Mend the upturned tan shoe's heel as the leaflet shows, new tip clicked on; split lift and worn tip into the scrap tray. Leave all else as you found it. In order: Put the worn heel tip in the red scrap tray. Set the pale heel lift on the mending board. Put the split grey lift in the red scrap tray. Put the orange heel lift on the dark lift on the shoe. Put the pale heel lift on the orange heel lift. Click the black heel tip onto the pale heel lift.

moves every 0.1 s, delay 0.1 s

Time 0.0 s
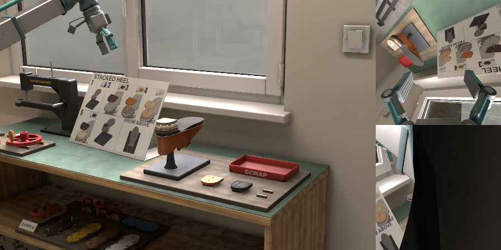C515 R432553713539592491459526587096e393511703

hold
B505500500
B519500500
B535500500
B547500500
B548500500
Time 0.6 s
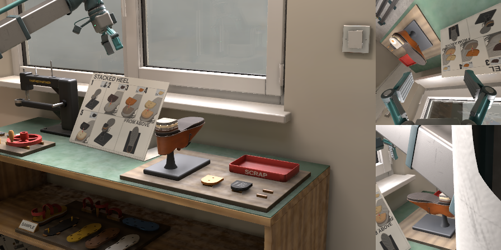C515 R442553707539592491459526587096e403511697

B539500500
B522500500
hold
hold
hold
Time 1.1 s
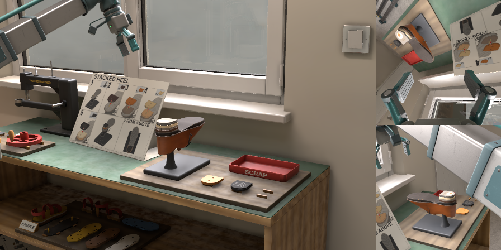C515 R451553701539592491459525587096e412511691

hold
hold
hold
R502502496503505500473
R505504492506510500500
R507505488510515499500
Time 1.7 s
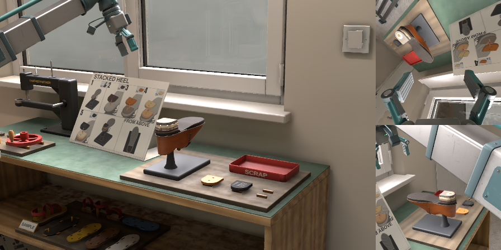C515 R451553701538592492461524589096e412511690

R508506487512518499500
R509507485513520499500
R510508484514522500500
R511509481515524501500
R512510479516525501500
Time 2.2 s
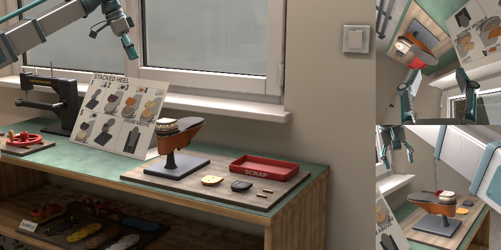C515 R455556695538593497486509599069e416513682

R513511478517527501500
R513511478517528502500
R514511477518529502500
R514511478518530503500
R514512477519531504500
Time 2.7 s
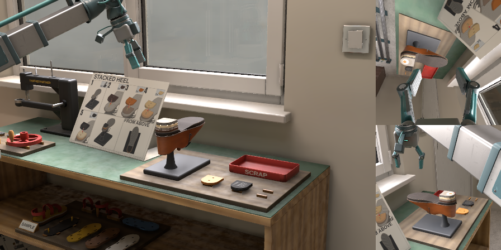C515 R460560686536593506523485596069e421517670

R514512477519532505500
R513513477519532506500
R513512477519533506500
R513512478519533507500
R513512478519533507500
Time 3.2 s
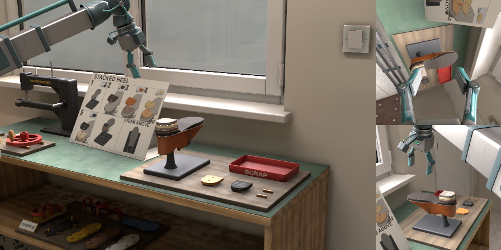C515 R466565677533593515563466570069e426521657

R514513478519532508500
R513514478518532509500
R513514478518532510500
R513513478517531510500
R513513478517530510500
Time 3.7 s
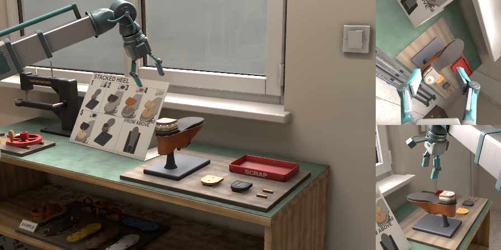C515 R471570669531592524589463525069e432527645

R513514478516529511500
R513515478515528511500
R513515479514527511500
R513516479513525511500
R512516480513524511500
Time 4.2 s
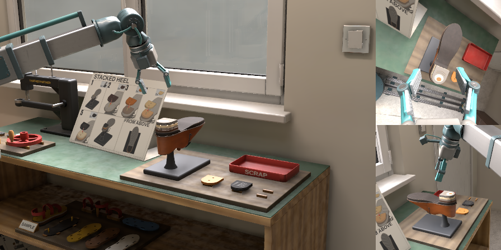C515 R476576660529590532595477481069e437532635

R511516481512522510500
R510516483511520510500
R508516485510518509500
R507515488508515508500
R505514491505511505500
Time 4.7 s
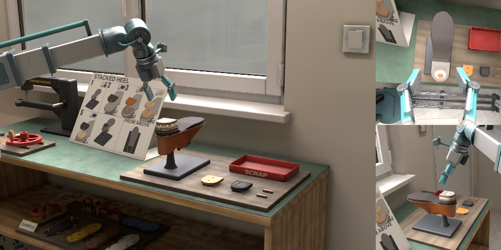C515 R480583653526588539588495452069e442539626

R504514494503506503500
R502511497
hold
R500502499
hold
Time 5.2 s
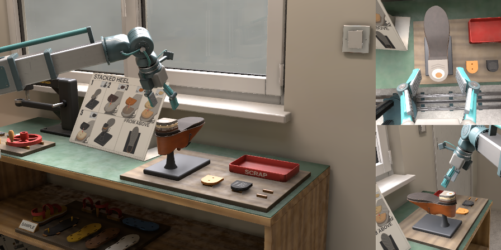C515 R482587651526588540584500446069e443542624

hold
R503511505
R505522510
R505528510
R503527507
R500520502
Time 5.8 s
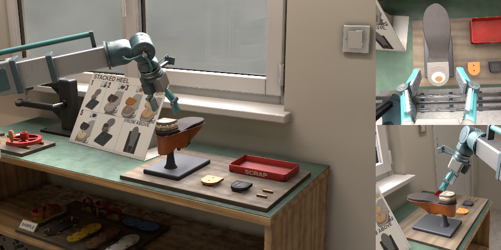C515 R483593653526588540584500446069e444548626

R499515501
R500509500
hold
hold
R500500500500500500470
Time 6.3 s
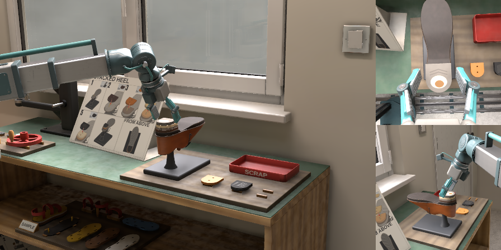C515 R483598654526588540584500446069e444551626

hold
hold
hold
hold
hold
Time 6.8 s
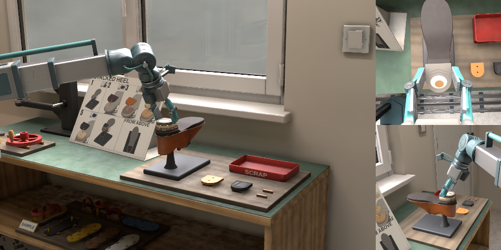C515 R483598654526588540584500446053e444551626

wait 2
R500498500
R500497500
R500495500
R501492500
R504484500
R511480501
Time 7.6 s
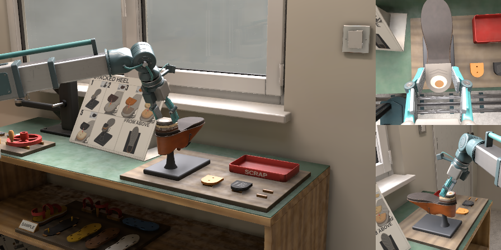C515 R483596654526588540584500446052e444550626

R528481503
R546486505
R561496507
R568504508
R569511508
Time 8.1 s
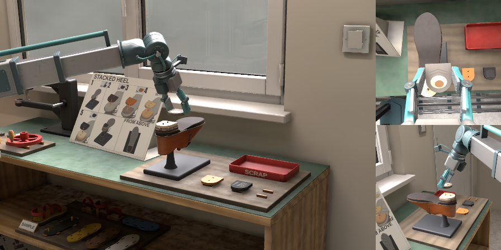C515 R497591655525588540584500446052e461545629

R568516507
R567520507
R566524507
R564529507
R563533506500499499500
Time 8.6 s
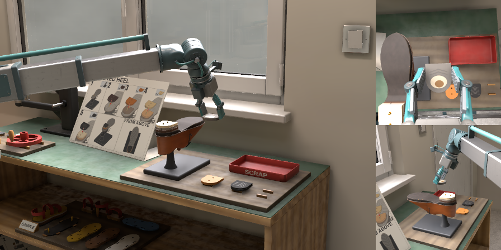C515 R524598659525588540584500446052e488552632

R559538506
R555543505
R548549505
R540554504
R528552503
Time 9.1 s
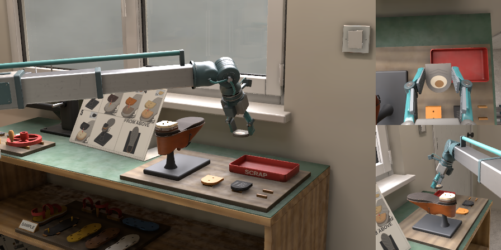C515 R547615661525588541585500447052e509567634

R517546502
R507531500
hold
hold
R500501500
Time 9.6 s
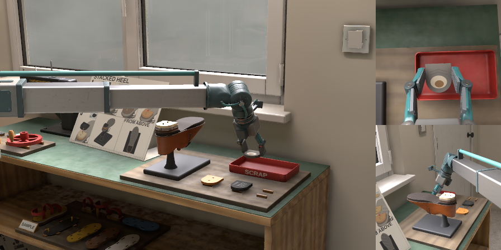C515 R553629662526588541585500447052e513578634

hold
hold
R501512502
R501524503
R501530503
R501527501
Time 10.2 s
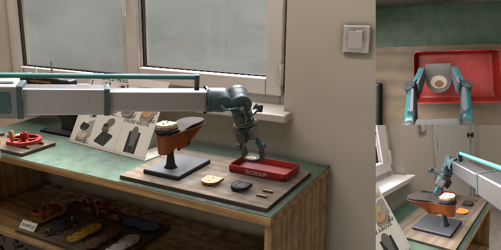C515 R553635662526588540585500447052e514583635

R500520500
R500513500500500500512
R500507500
hold
hold
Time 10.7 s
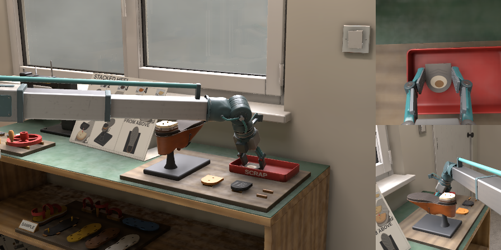C515 R553640662526588541585500447052e514588635

hold
hold
R500500500
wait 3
R500489500
R500476500500500500506
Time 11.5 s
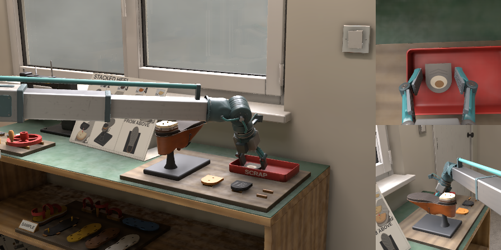C515 R553640662526588540585500447065e514588635

R497460500
R492449499
R483444497
R473441496
R463444494
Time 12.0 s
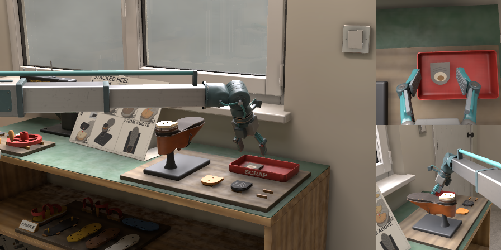C515 R550623662526588540585500447071e510571635

R455447493
R449453493
R445457492
R442461492
R440465491500500501500
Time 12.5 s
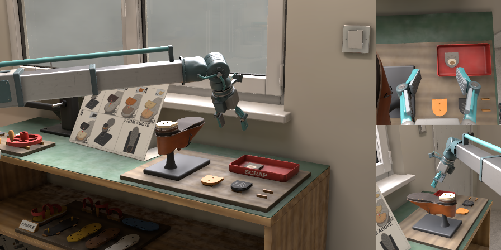C515 R531603659526588540584500447071e490554632

R438468491
R437472491
R435475491
R434479490
R433483490
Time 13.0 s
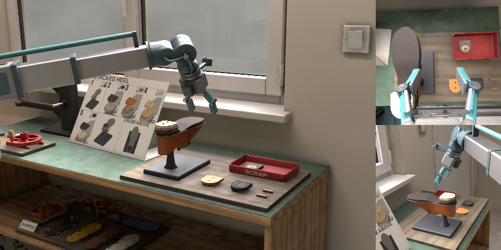C515 R506591655526588540584500446071e465544628

R434489490
R443499491
R455507493
R473509496
hold
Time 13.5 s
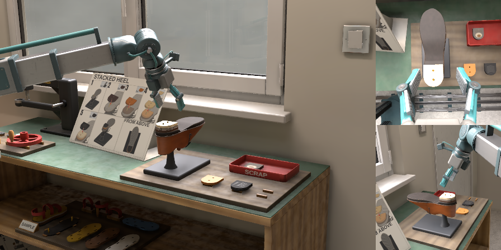C515 R483589651526588540584500446071e444544624

R496503500
R499501500
hold
hold
R503509505
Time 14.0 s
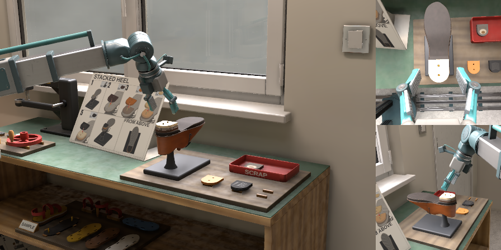C515 R481590651525588540585500447071e443545624

R506518509
R506524509
R504523505
R501519502
R500514500
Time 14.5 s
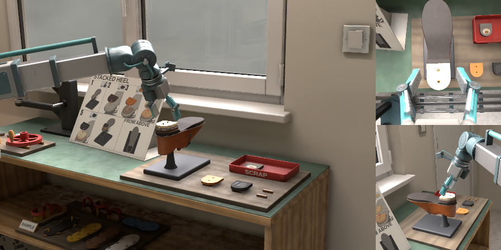C515 R483598654525588540584500447071e444551626

R499509500
R500505500
hold
R500501500500500500470
R500500500
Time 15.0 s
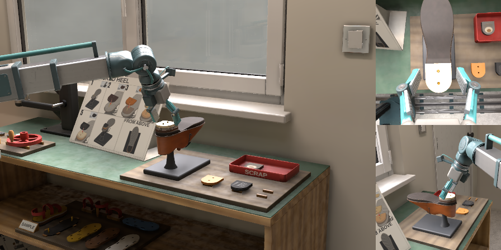C515 R483600654525588540585500447071e444553626

hold
hold
hold
hold
hold
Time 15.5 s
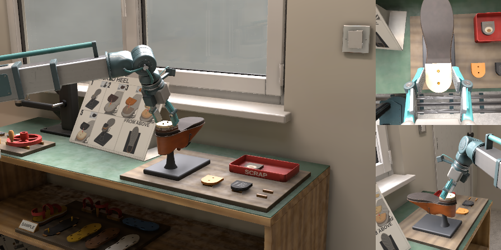C515 R483600654525588540585500447053e444553626

hold
R500490500
R501481499
R509472494
R520471487
R536481477
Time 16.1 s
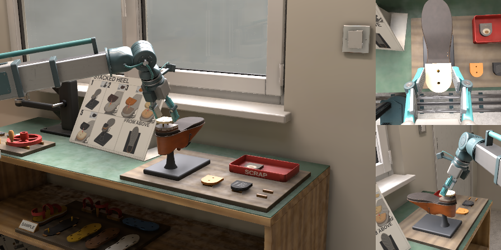C515 R484594653525588540584500447053e446547625

R550495469
R558508464
R561516462
R560521461
R559525461
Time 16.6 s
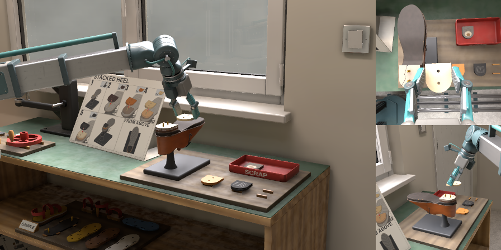C515 R504594641525588541585501447053e468548614

R559527462
R558530463
R558530464
R557532463
R556534464499501499500
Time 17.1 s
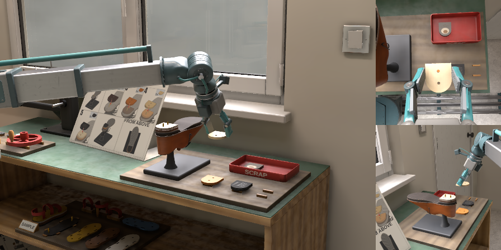C515 R527605626525588541585501447053e491558601

R555536464
R553539466
R551540467
R542541473
R532537479
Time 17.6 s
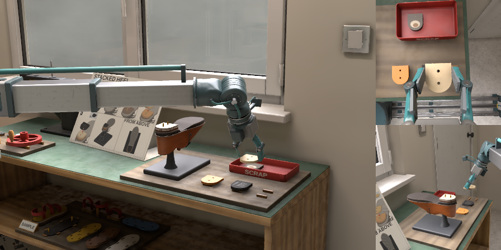C515 R549620612526588540584500446053e511571590

R519526487
hold
hold
R500501500
hold
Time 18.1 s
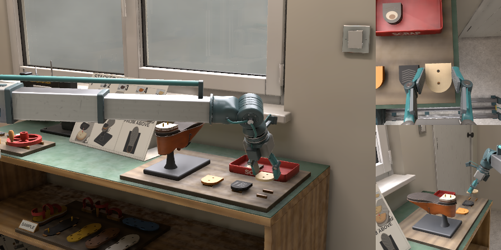C515 R556628608526588540584500446053e516577587

hold
R500513500
R500524500
R500530500
R501527500
R500519500
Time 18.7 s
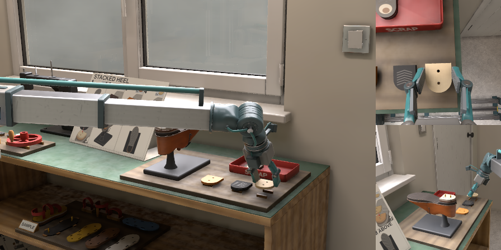C515 R556636608526588540584500446053e516584587

R500514500500500500512
hold
hold
hold
hold
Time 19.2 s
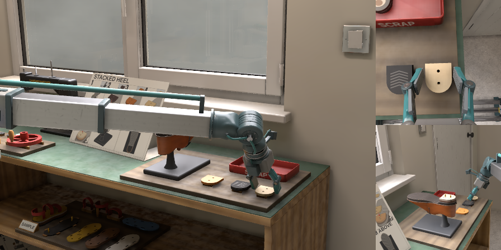C515 R556639608526588540584500446065e516587587

hold
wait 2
R498488501500500500507
R494475503
R482462510
R470455518
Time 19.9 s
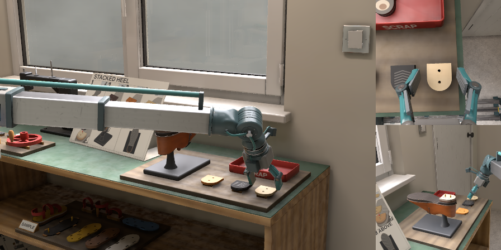C515 R554633608526588540584500446072e514582588

R459454525
R453454528
R450457529
R448459530
R447461531
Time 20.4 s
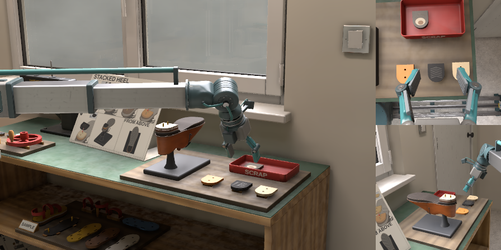C515 R536616619526588540584499446072e496566597

R447462531
R446463532
R446464533
R444466533
R444467534
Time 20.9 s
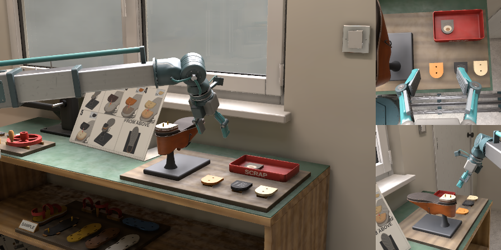C515 R514601632526588540584499446072e475553608

R443470534
R443472534
R441476534
R442482534501499501500
R450495529
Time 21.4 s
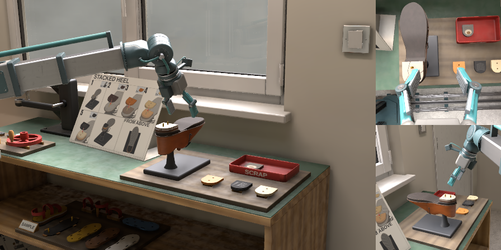C515 R491590645526588540584499446072e452544620

R462507523
R477511514
hold
R496502502500500500500
R499500500
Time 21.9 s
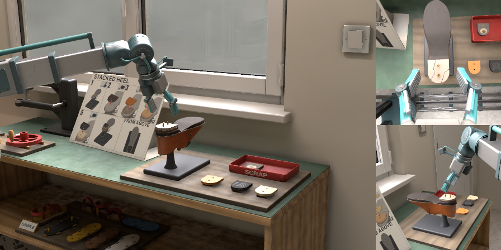C515 R481592651525588540584500446072e442546624

hold
hold
R503510505
R506518509
R506524509
R504524506
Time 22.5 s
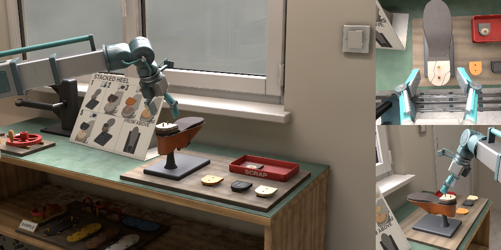C515 R482596653525588540584500446072e444550626

R501519502
R500515501
hold
R500505500
hold
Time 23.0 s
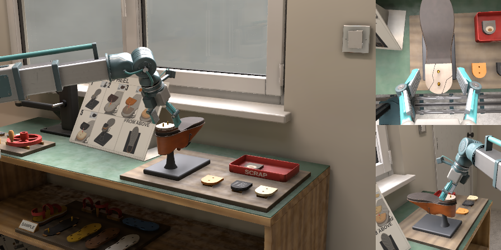C515 R483602654525588540584500446072e444555626

R500500500500500500470
hold
hold
R500500500
hold
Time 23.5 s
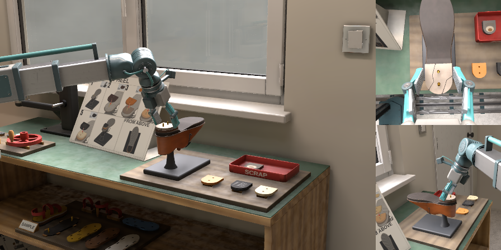C515 R483602654525588540584500446056e444555626

hold
hold
hold
R500491500
R500482500
R503472500
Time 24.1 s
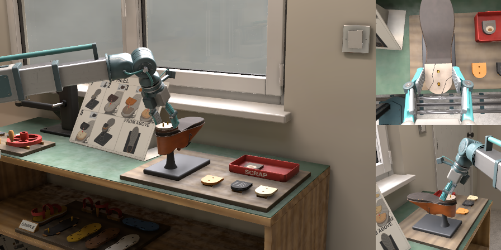C515 R483601654525588540584500446055e444553626

R508469500
R526475499
R545484499
R560498498
R567508499
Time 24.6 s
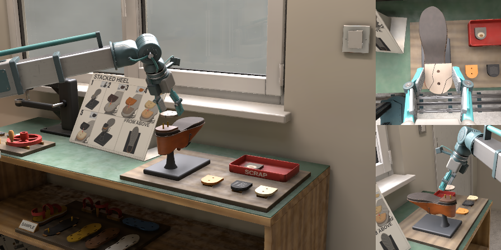C515 R491591654525588540584500446055e455545627

R568516498
R568520498
R567523498
R566525499
R565528499
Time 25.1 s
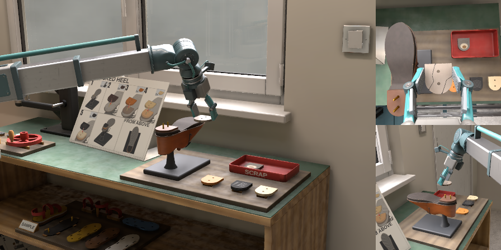C515 R518598653525588540584501446055e482551627

R565529499
R564531498
R563532498
R562533498
R561535498
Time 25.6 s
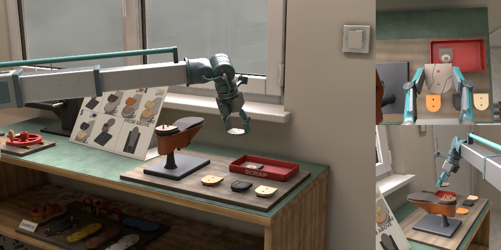C515 R544610653525588540585501447055e507562627

R560537498
R557539498
R547538499
R535535500
R520524500
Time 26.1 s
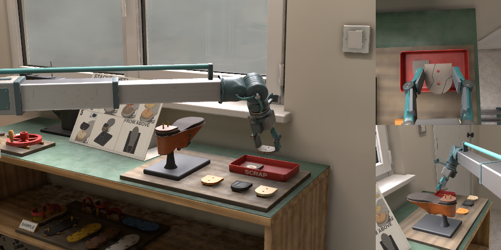C515 R566625652525588540585501447055e528575626

R509513500
hold
hold
hold
R499512500
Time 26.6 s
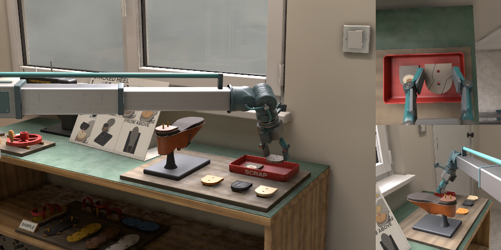C515 R570629652525588540584500446055e531579626

R499523501
R499530501
R500527501
R499519500
R500513500500500500512
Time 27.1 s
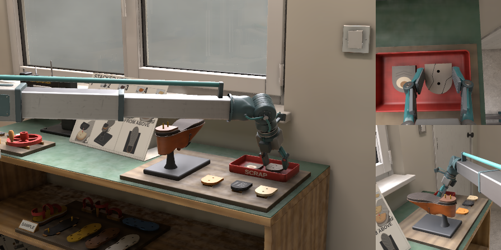C515 R570639652525588540584500446055e530587627

R500507500
hold
hold
hold
hold
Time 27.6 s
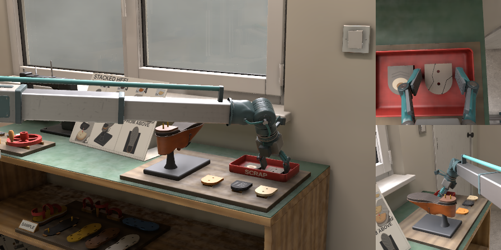C515 R570640652525588540584500446067e530588627

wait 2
R500488500
R498477499500500500505
R486467494
R472466488
R455471481501500499500
R444476476
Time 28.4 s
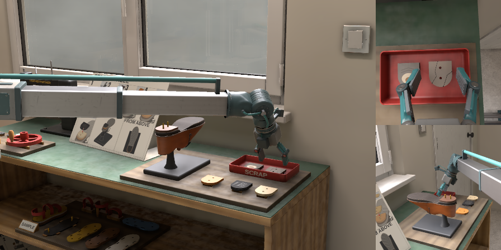C515 R565631650525588540584500446072e523579624

R437482473
R435487471501500499500
R434491471
R434494471502500500500
R434499471
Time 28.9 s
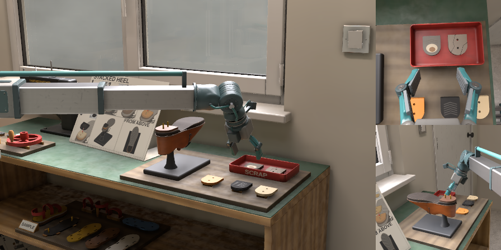C515 R540624639527587542584499446072e497574613

R436504473501500500500
R446512478
R459517483
R476516489500500500500
R488510495
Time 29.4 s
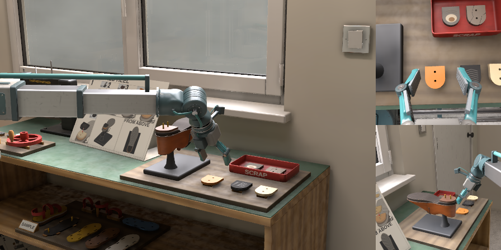C515 R518628630527586543584500446072e476578605

R496503498
hold
hold
R500500500
R501505503
R504514508
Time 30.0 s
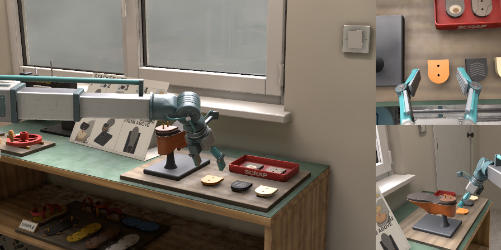C515 R516629629527586543584500446072e476579604

R506521510
R505524508
R502522504
R500517501
R500512500
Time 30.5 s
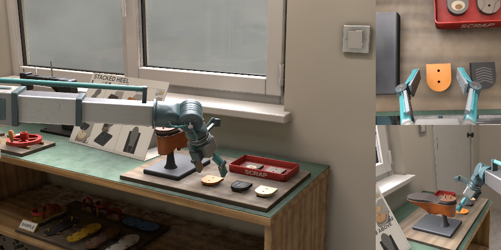C515 R518637632527586543584500446072e477586607

hold
hold
hold
R500500500500500500470
hold
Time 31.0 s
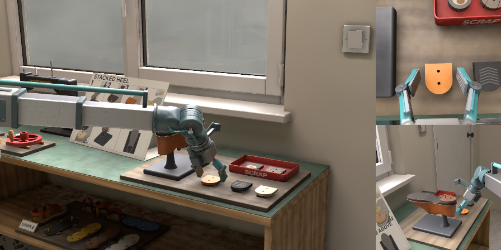C515 R518639632527586543584500446072e477587607

hold
hold
hold
hold
hold
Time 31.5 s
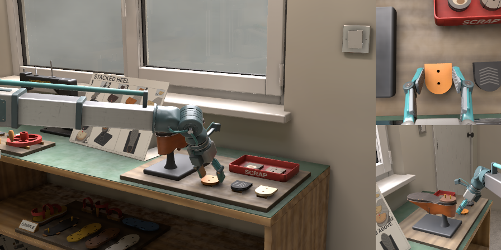C515 R518639632527586543584500446055e477587607

hold
R500489500
R500476500
R499459501
R497447502
R493438504
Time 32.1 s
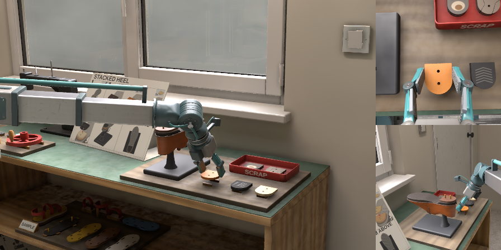C515 R517631632527586543584500446055e477579607

R489434507
R483434511
R478436514
R471440519
R465444523
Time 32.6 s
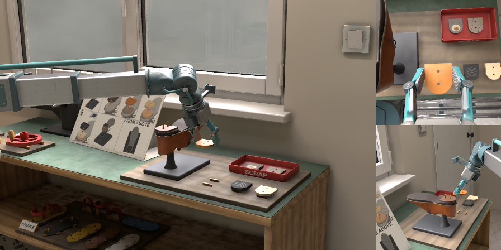C515 R512605635527586542584500446055e470556610

R458452527
R452461530
R447474533
R446486535
R454503530
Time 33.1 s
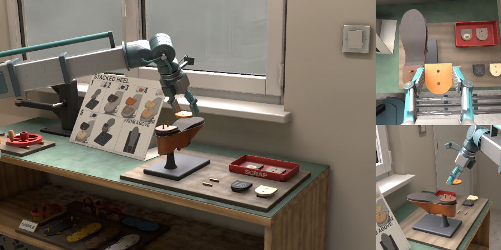C515 R494589646528586542584500446055e452544621

R466514522
R481516512
R491510505
hold
hold
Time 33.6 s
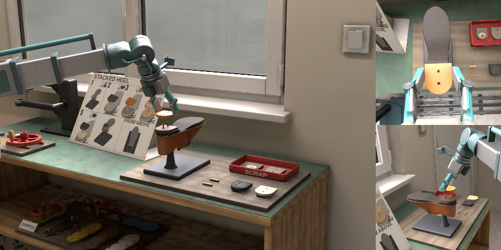C515 R483592653527586543584500446055e443547625

hold
R500506500
R500511500
R500514500
R500513500
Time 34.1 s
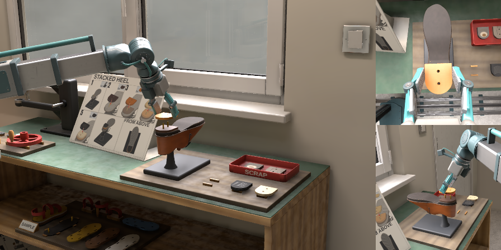C515 R483595654527586543584500446055e443549625

R500510500
R500509500
R500510500
R500511500
R500512500
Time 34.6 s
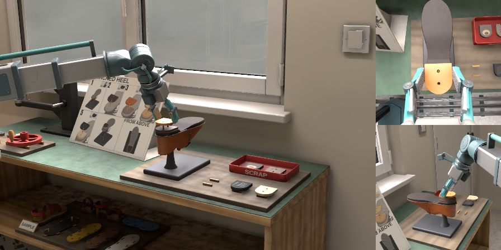C515 R483599654527586543584500446055e443553625

R500511500
R500508500
hold
hold
R500501500
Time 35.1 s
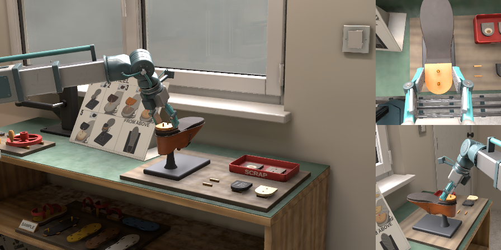C515 R483602654528586543584500446055e443555625

hold
hold
R500501500500500500515
hold
hold
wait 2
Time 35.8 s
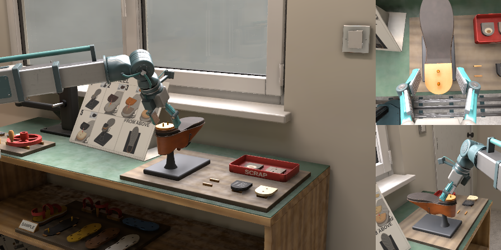C515 R483602654528586543584500446070e442556625

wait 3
R500488500
R502476499
R513465491501500500500
R526463482
R542475471
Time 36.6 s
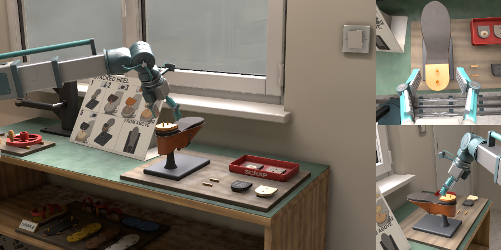C515 R486593652528586543584500446070e446548623

R552490464501500500500
R557506461
R559516460501500499500
R558522460
R557526460501500499500
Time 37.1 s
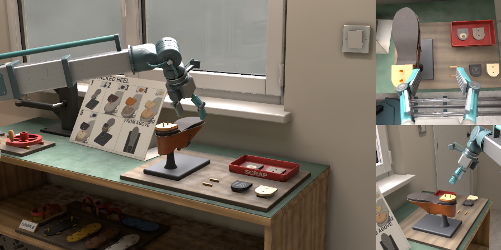C515 R507594637528585544584500446070e467549610

R556528460
R555531461501501499500
R555532462
R554535462
R553536463
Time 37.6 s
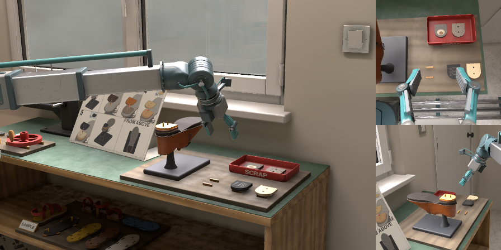C515 R530606622529584545584500446070e488559596

R552539463500500499500
R550540465501500499500
R548543467
R540542472
R530538479
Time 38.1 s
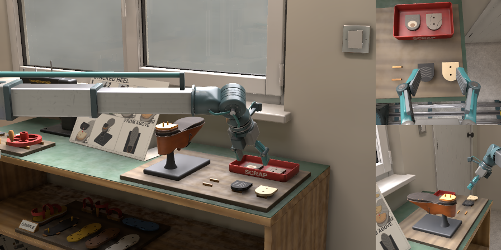C515 R549622608529584546584500446070e508574584

R517526487
hold
hold
hold
hold
hold
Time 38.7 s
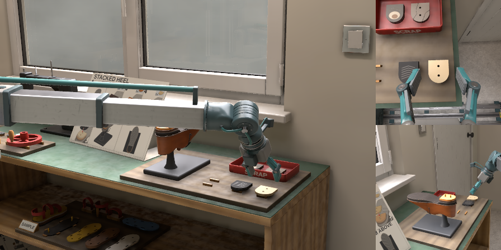C515 R554629605529584546584500446070e512580581

R504509506
R506518510
R506524510
R504524506
R501520502
R500515500
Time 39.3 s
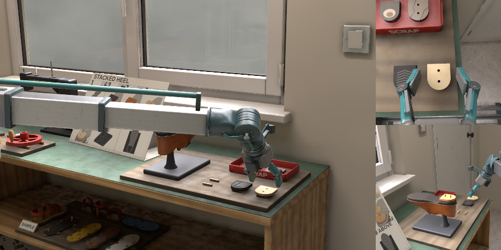C515 R555636607529584546584500446070e514587583

R500509500
hold
hold
R500501500500500500470
hold
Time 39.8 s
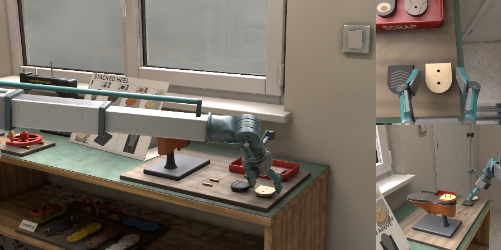C515 R555639607529584546584500446070e514589583

hold
hold
hold
hold
hold
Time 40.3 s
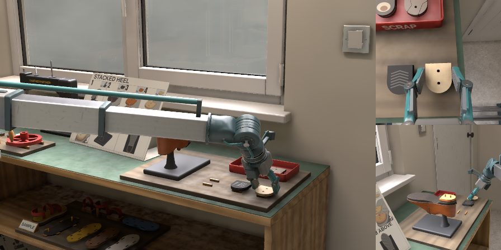C515 R555639607529584546584500446053e514589583

hold
R499488501
R497476502
R486462509
R474455516
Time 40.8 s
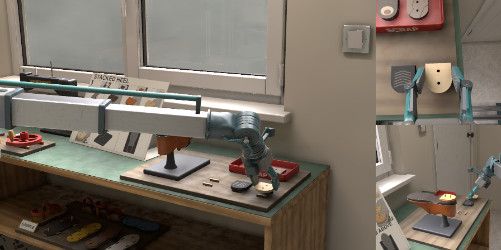C515 R554633608529584546584500446053e513584584

R462453524
R455454529
R450457532
R448459533
R447461533
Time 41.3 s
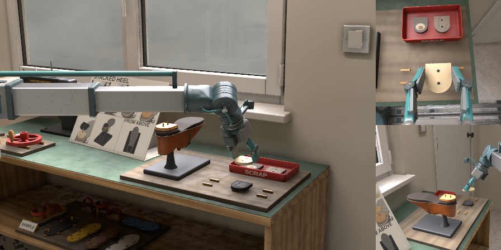C515 R537615619530584546584500446053e495568594

R447462534
R447463535
R446465535
R445466536
R444468535
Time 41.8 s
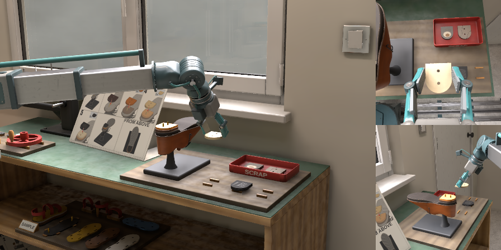C515 R516601633530584546584500446053e474555606

R443470536
R442473536
R442477537500499500500
R443483536
R451495531
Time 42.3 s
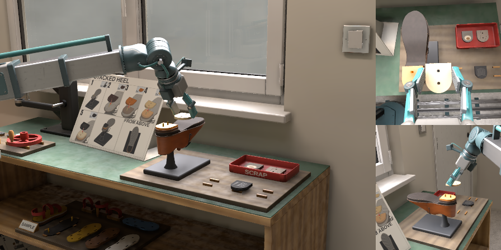C515 R493590647530584546584499446053e451546618

R462507525
R477511515
hold
hold
hold
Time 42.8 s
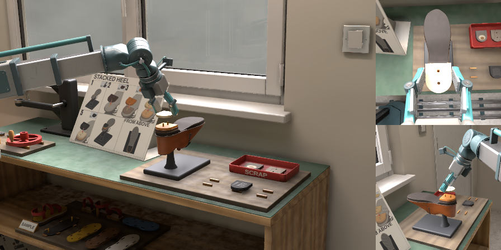C515 R483592653529584546584500446053e442548623

hold
R500505500
R500510500
R500513500
R500513500
R500511499
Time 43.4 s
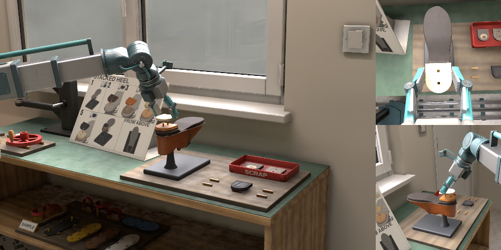C515 R483596653529584546584500447053e442551623

R500510500
R500511500
R500511500
R500508500
hold
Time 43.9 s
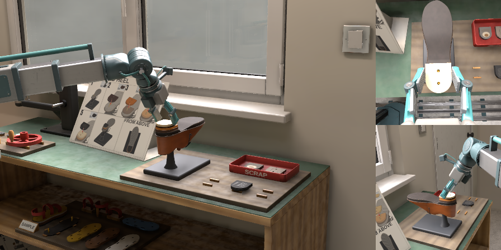C515 R483600653529584546585500447053e441555623

R500501500
hold
hold
R500501500500500500515
hold
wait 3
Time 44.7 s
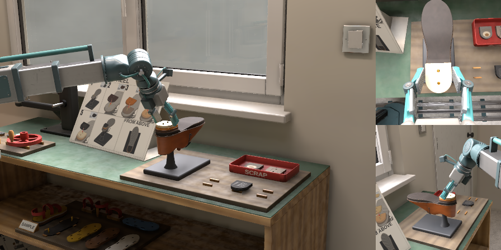C515 R483600653529584546584500447065e441555623

hold
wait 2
R500488500
R502477498
R513468490
R526470481
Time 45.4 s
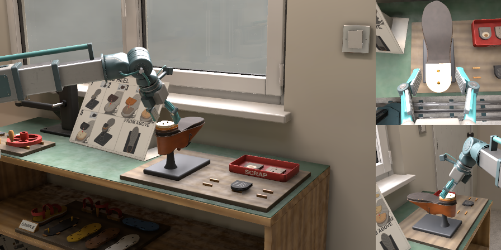C515 R483596653530584546584500446068e442551623

R541483472
R549499467500500501500
R552514464
R552524464
R550529464499500500500
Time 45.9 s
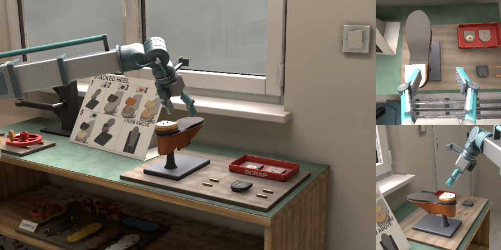C515 R499593642529584546584500446068e460549612

R549533465
R548536466
R547538466499500500500
R546540467
R544541468
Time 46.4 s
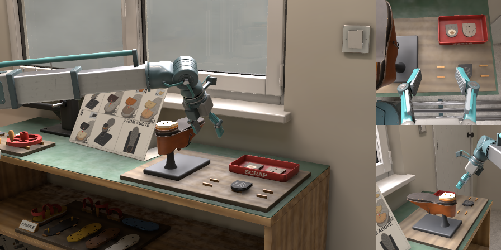C515 R519606628528584545585500447068e480561601

R542544470
R539545472
R532544477
R523539483
R513526491
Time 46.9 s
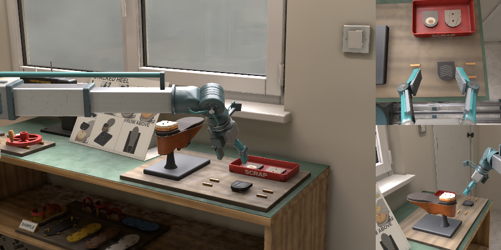C515 R535624617528585545585500447068e494576592

hold
R502504498
hold
hold
hold
R503509505
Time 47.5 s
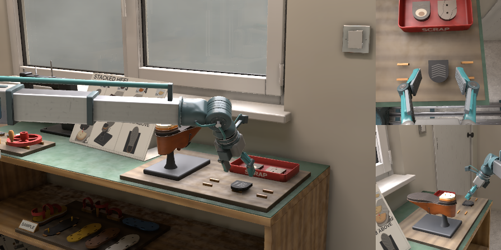C515 R537629615528585545585500447068e496579591

R506518510
R506524510
R504524507
R501519502
R500514501
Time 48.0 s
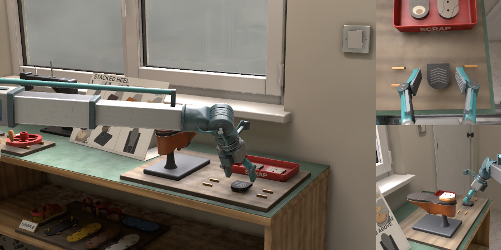C515 R539636618528585545585500447068e497586593

R500509500
hold
hold
R500501500500500501471
hold
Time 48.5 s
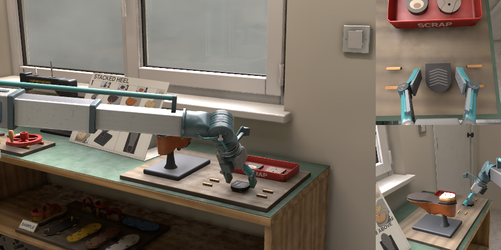C515 R539639618529585545585500447068e498588593

hold
hold
hold
hold
hold
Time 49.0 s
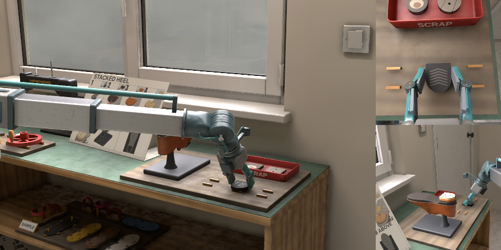C515 R539639618528585545585500447051e498588593

hold
R500489500500500500490
R498476501
R491461506
R482451511
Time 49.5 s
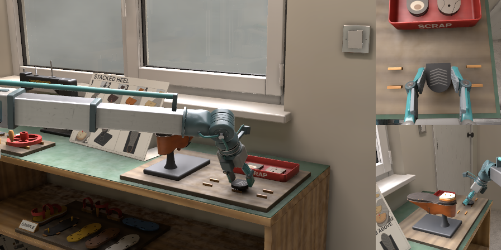C515 R538635618528585545585501447050e497583594

R472447518
R465447522
R459449526
R456452528
R454455530
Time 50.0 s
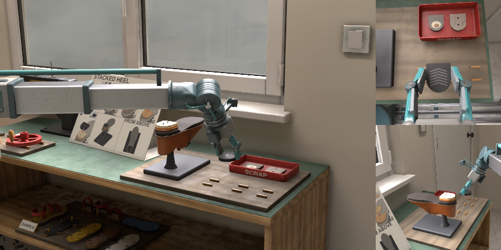C515 R526614626528585545585500447050e484565601

R452457531
R451459531
R449462532500500500500
R448464533
R447468534
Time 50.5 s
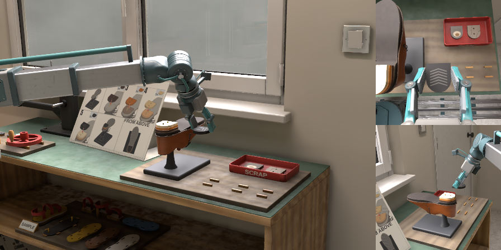C515 R507598638528585544584500446050e464551612

R446472535
R446480535
R454495529
R465508522
R480512513
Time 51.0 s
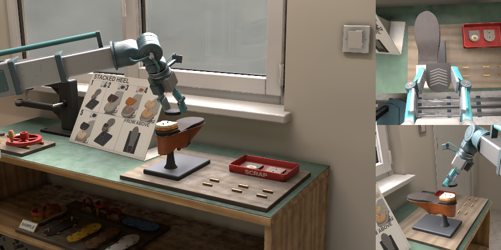C515 R486589651528585544584500446050e445546623

hold
R497503502
R499501500
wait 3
R500505500
R500510500
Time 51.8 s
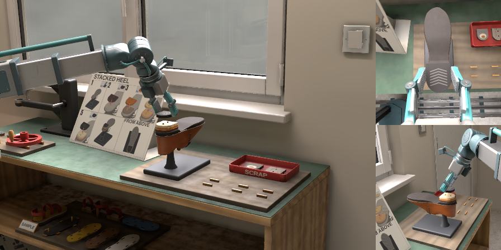C515 R483592653528585545584500447050e442548624

R500513500
R500513500
R500511500
R500509500
R500509500
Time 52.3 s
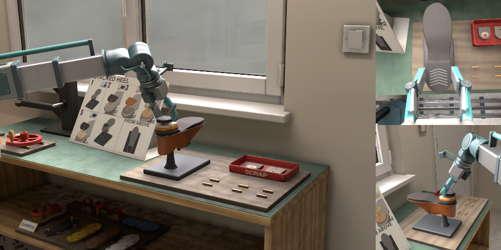C515 R483597653528585545585500447052e442552624

R500508500
R500508500
R500509500
R500510500
hold
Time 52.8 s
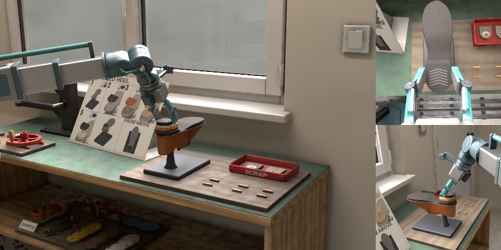C515 R483598653528585545584500446052e442553624

hold
R500503500
R500498500
R500497500
hold
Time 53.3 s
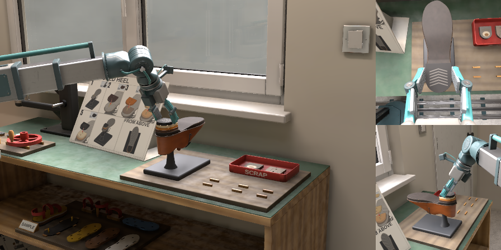C515 R483598653528585545584501446052e442553624

hold
hold
R500497499500500500515
hold
hold
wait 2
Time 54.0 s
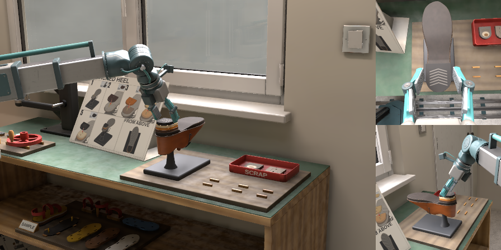C515 R483597653528585545584500446067e442552624

hold
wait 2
R499490499500500500529
R497478496
R493463490
R490454484
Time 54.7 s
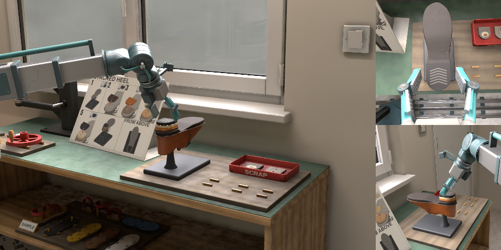C515 R482594653528585545584500446075e442548623

R488456481
R488464482
R491478488
hold
hold
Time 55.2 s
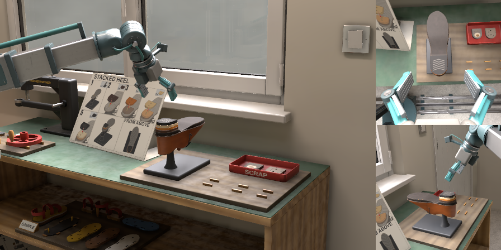C515 R478579646528585545584500446096e438537618

hold
hold
hold
hold
hold
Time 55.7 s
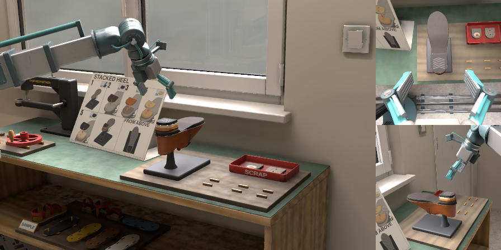C515 R478579646528585545584500446096e438537617

hold
hold
hold
hold
hold
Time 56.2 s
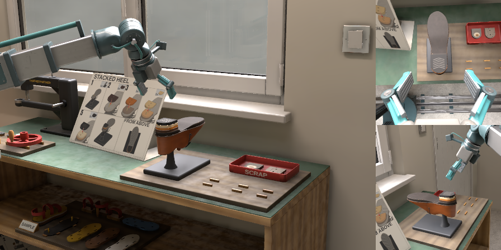C515 R478579646528585545584500446096e438537617

done
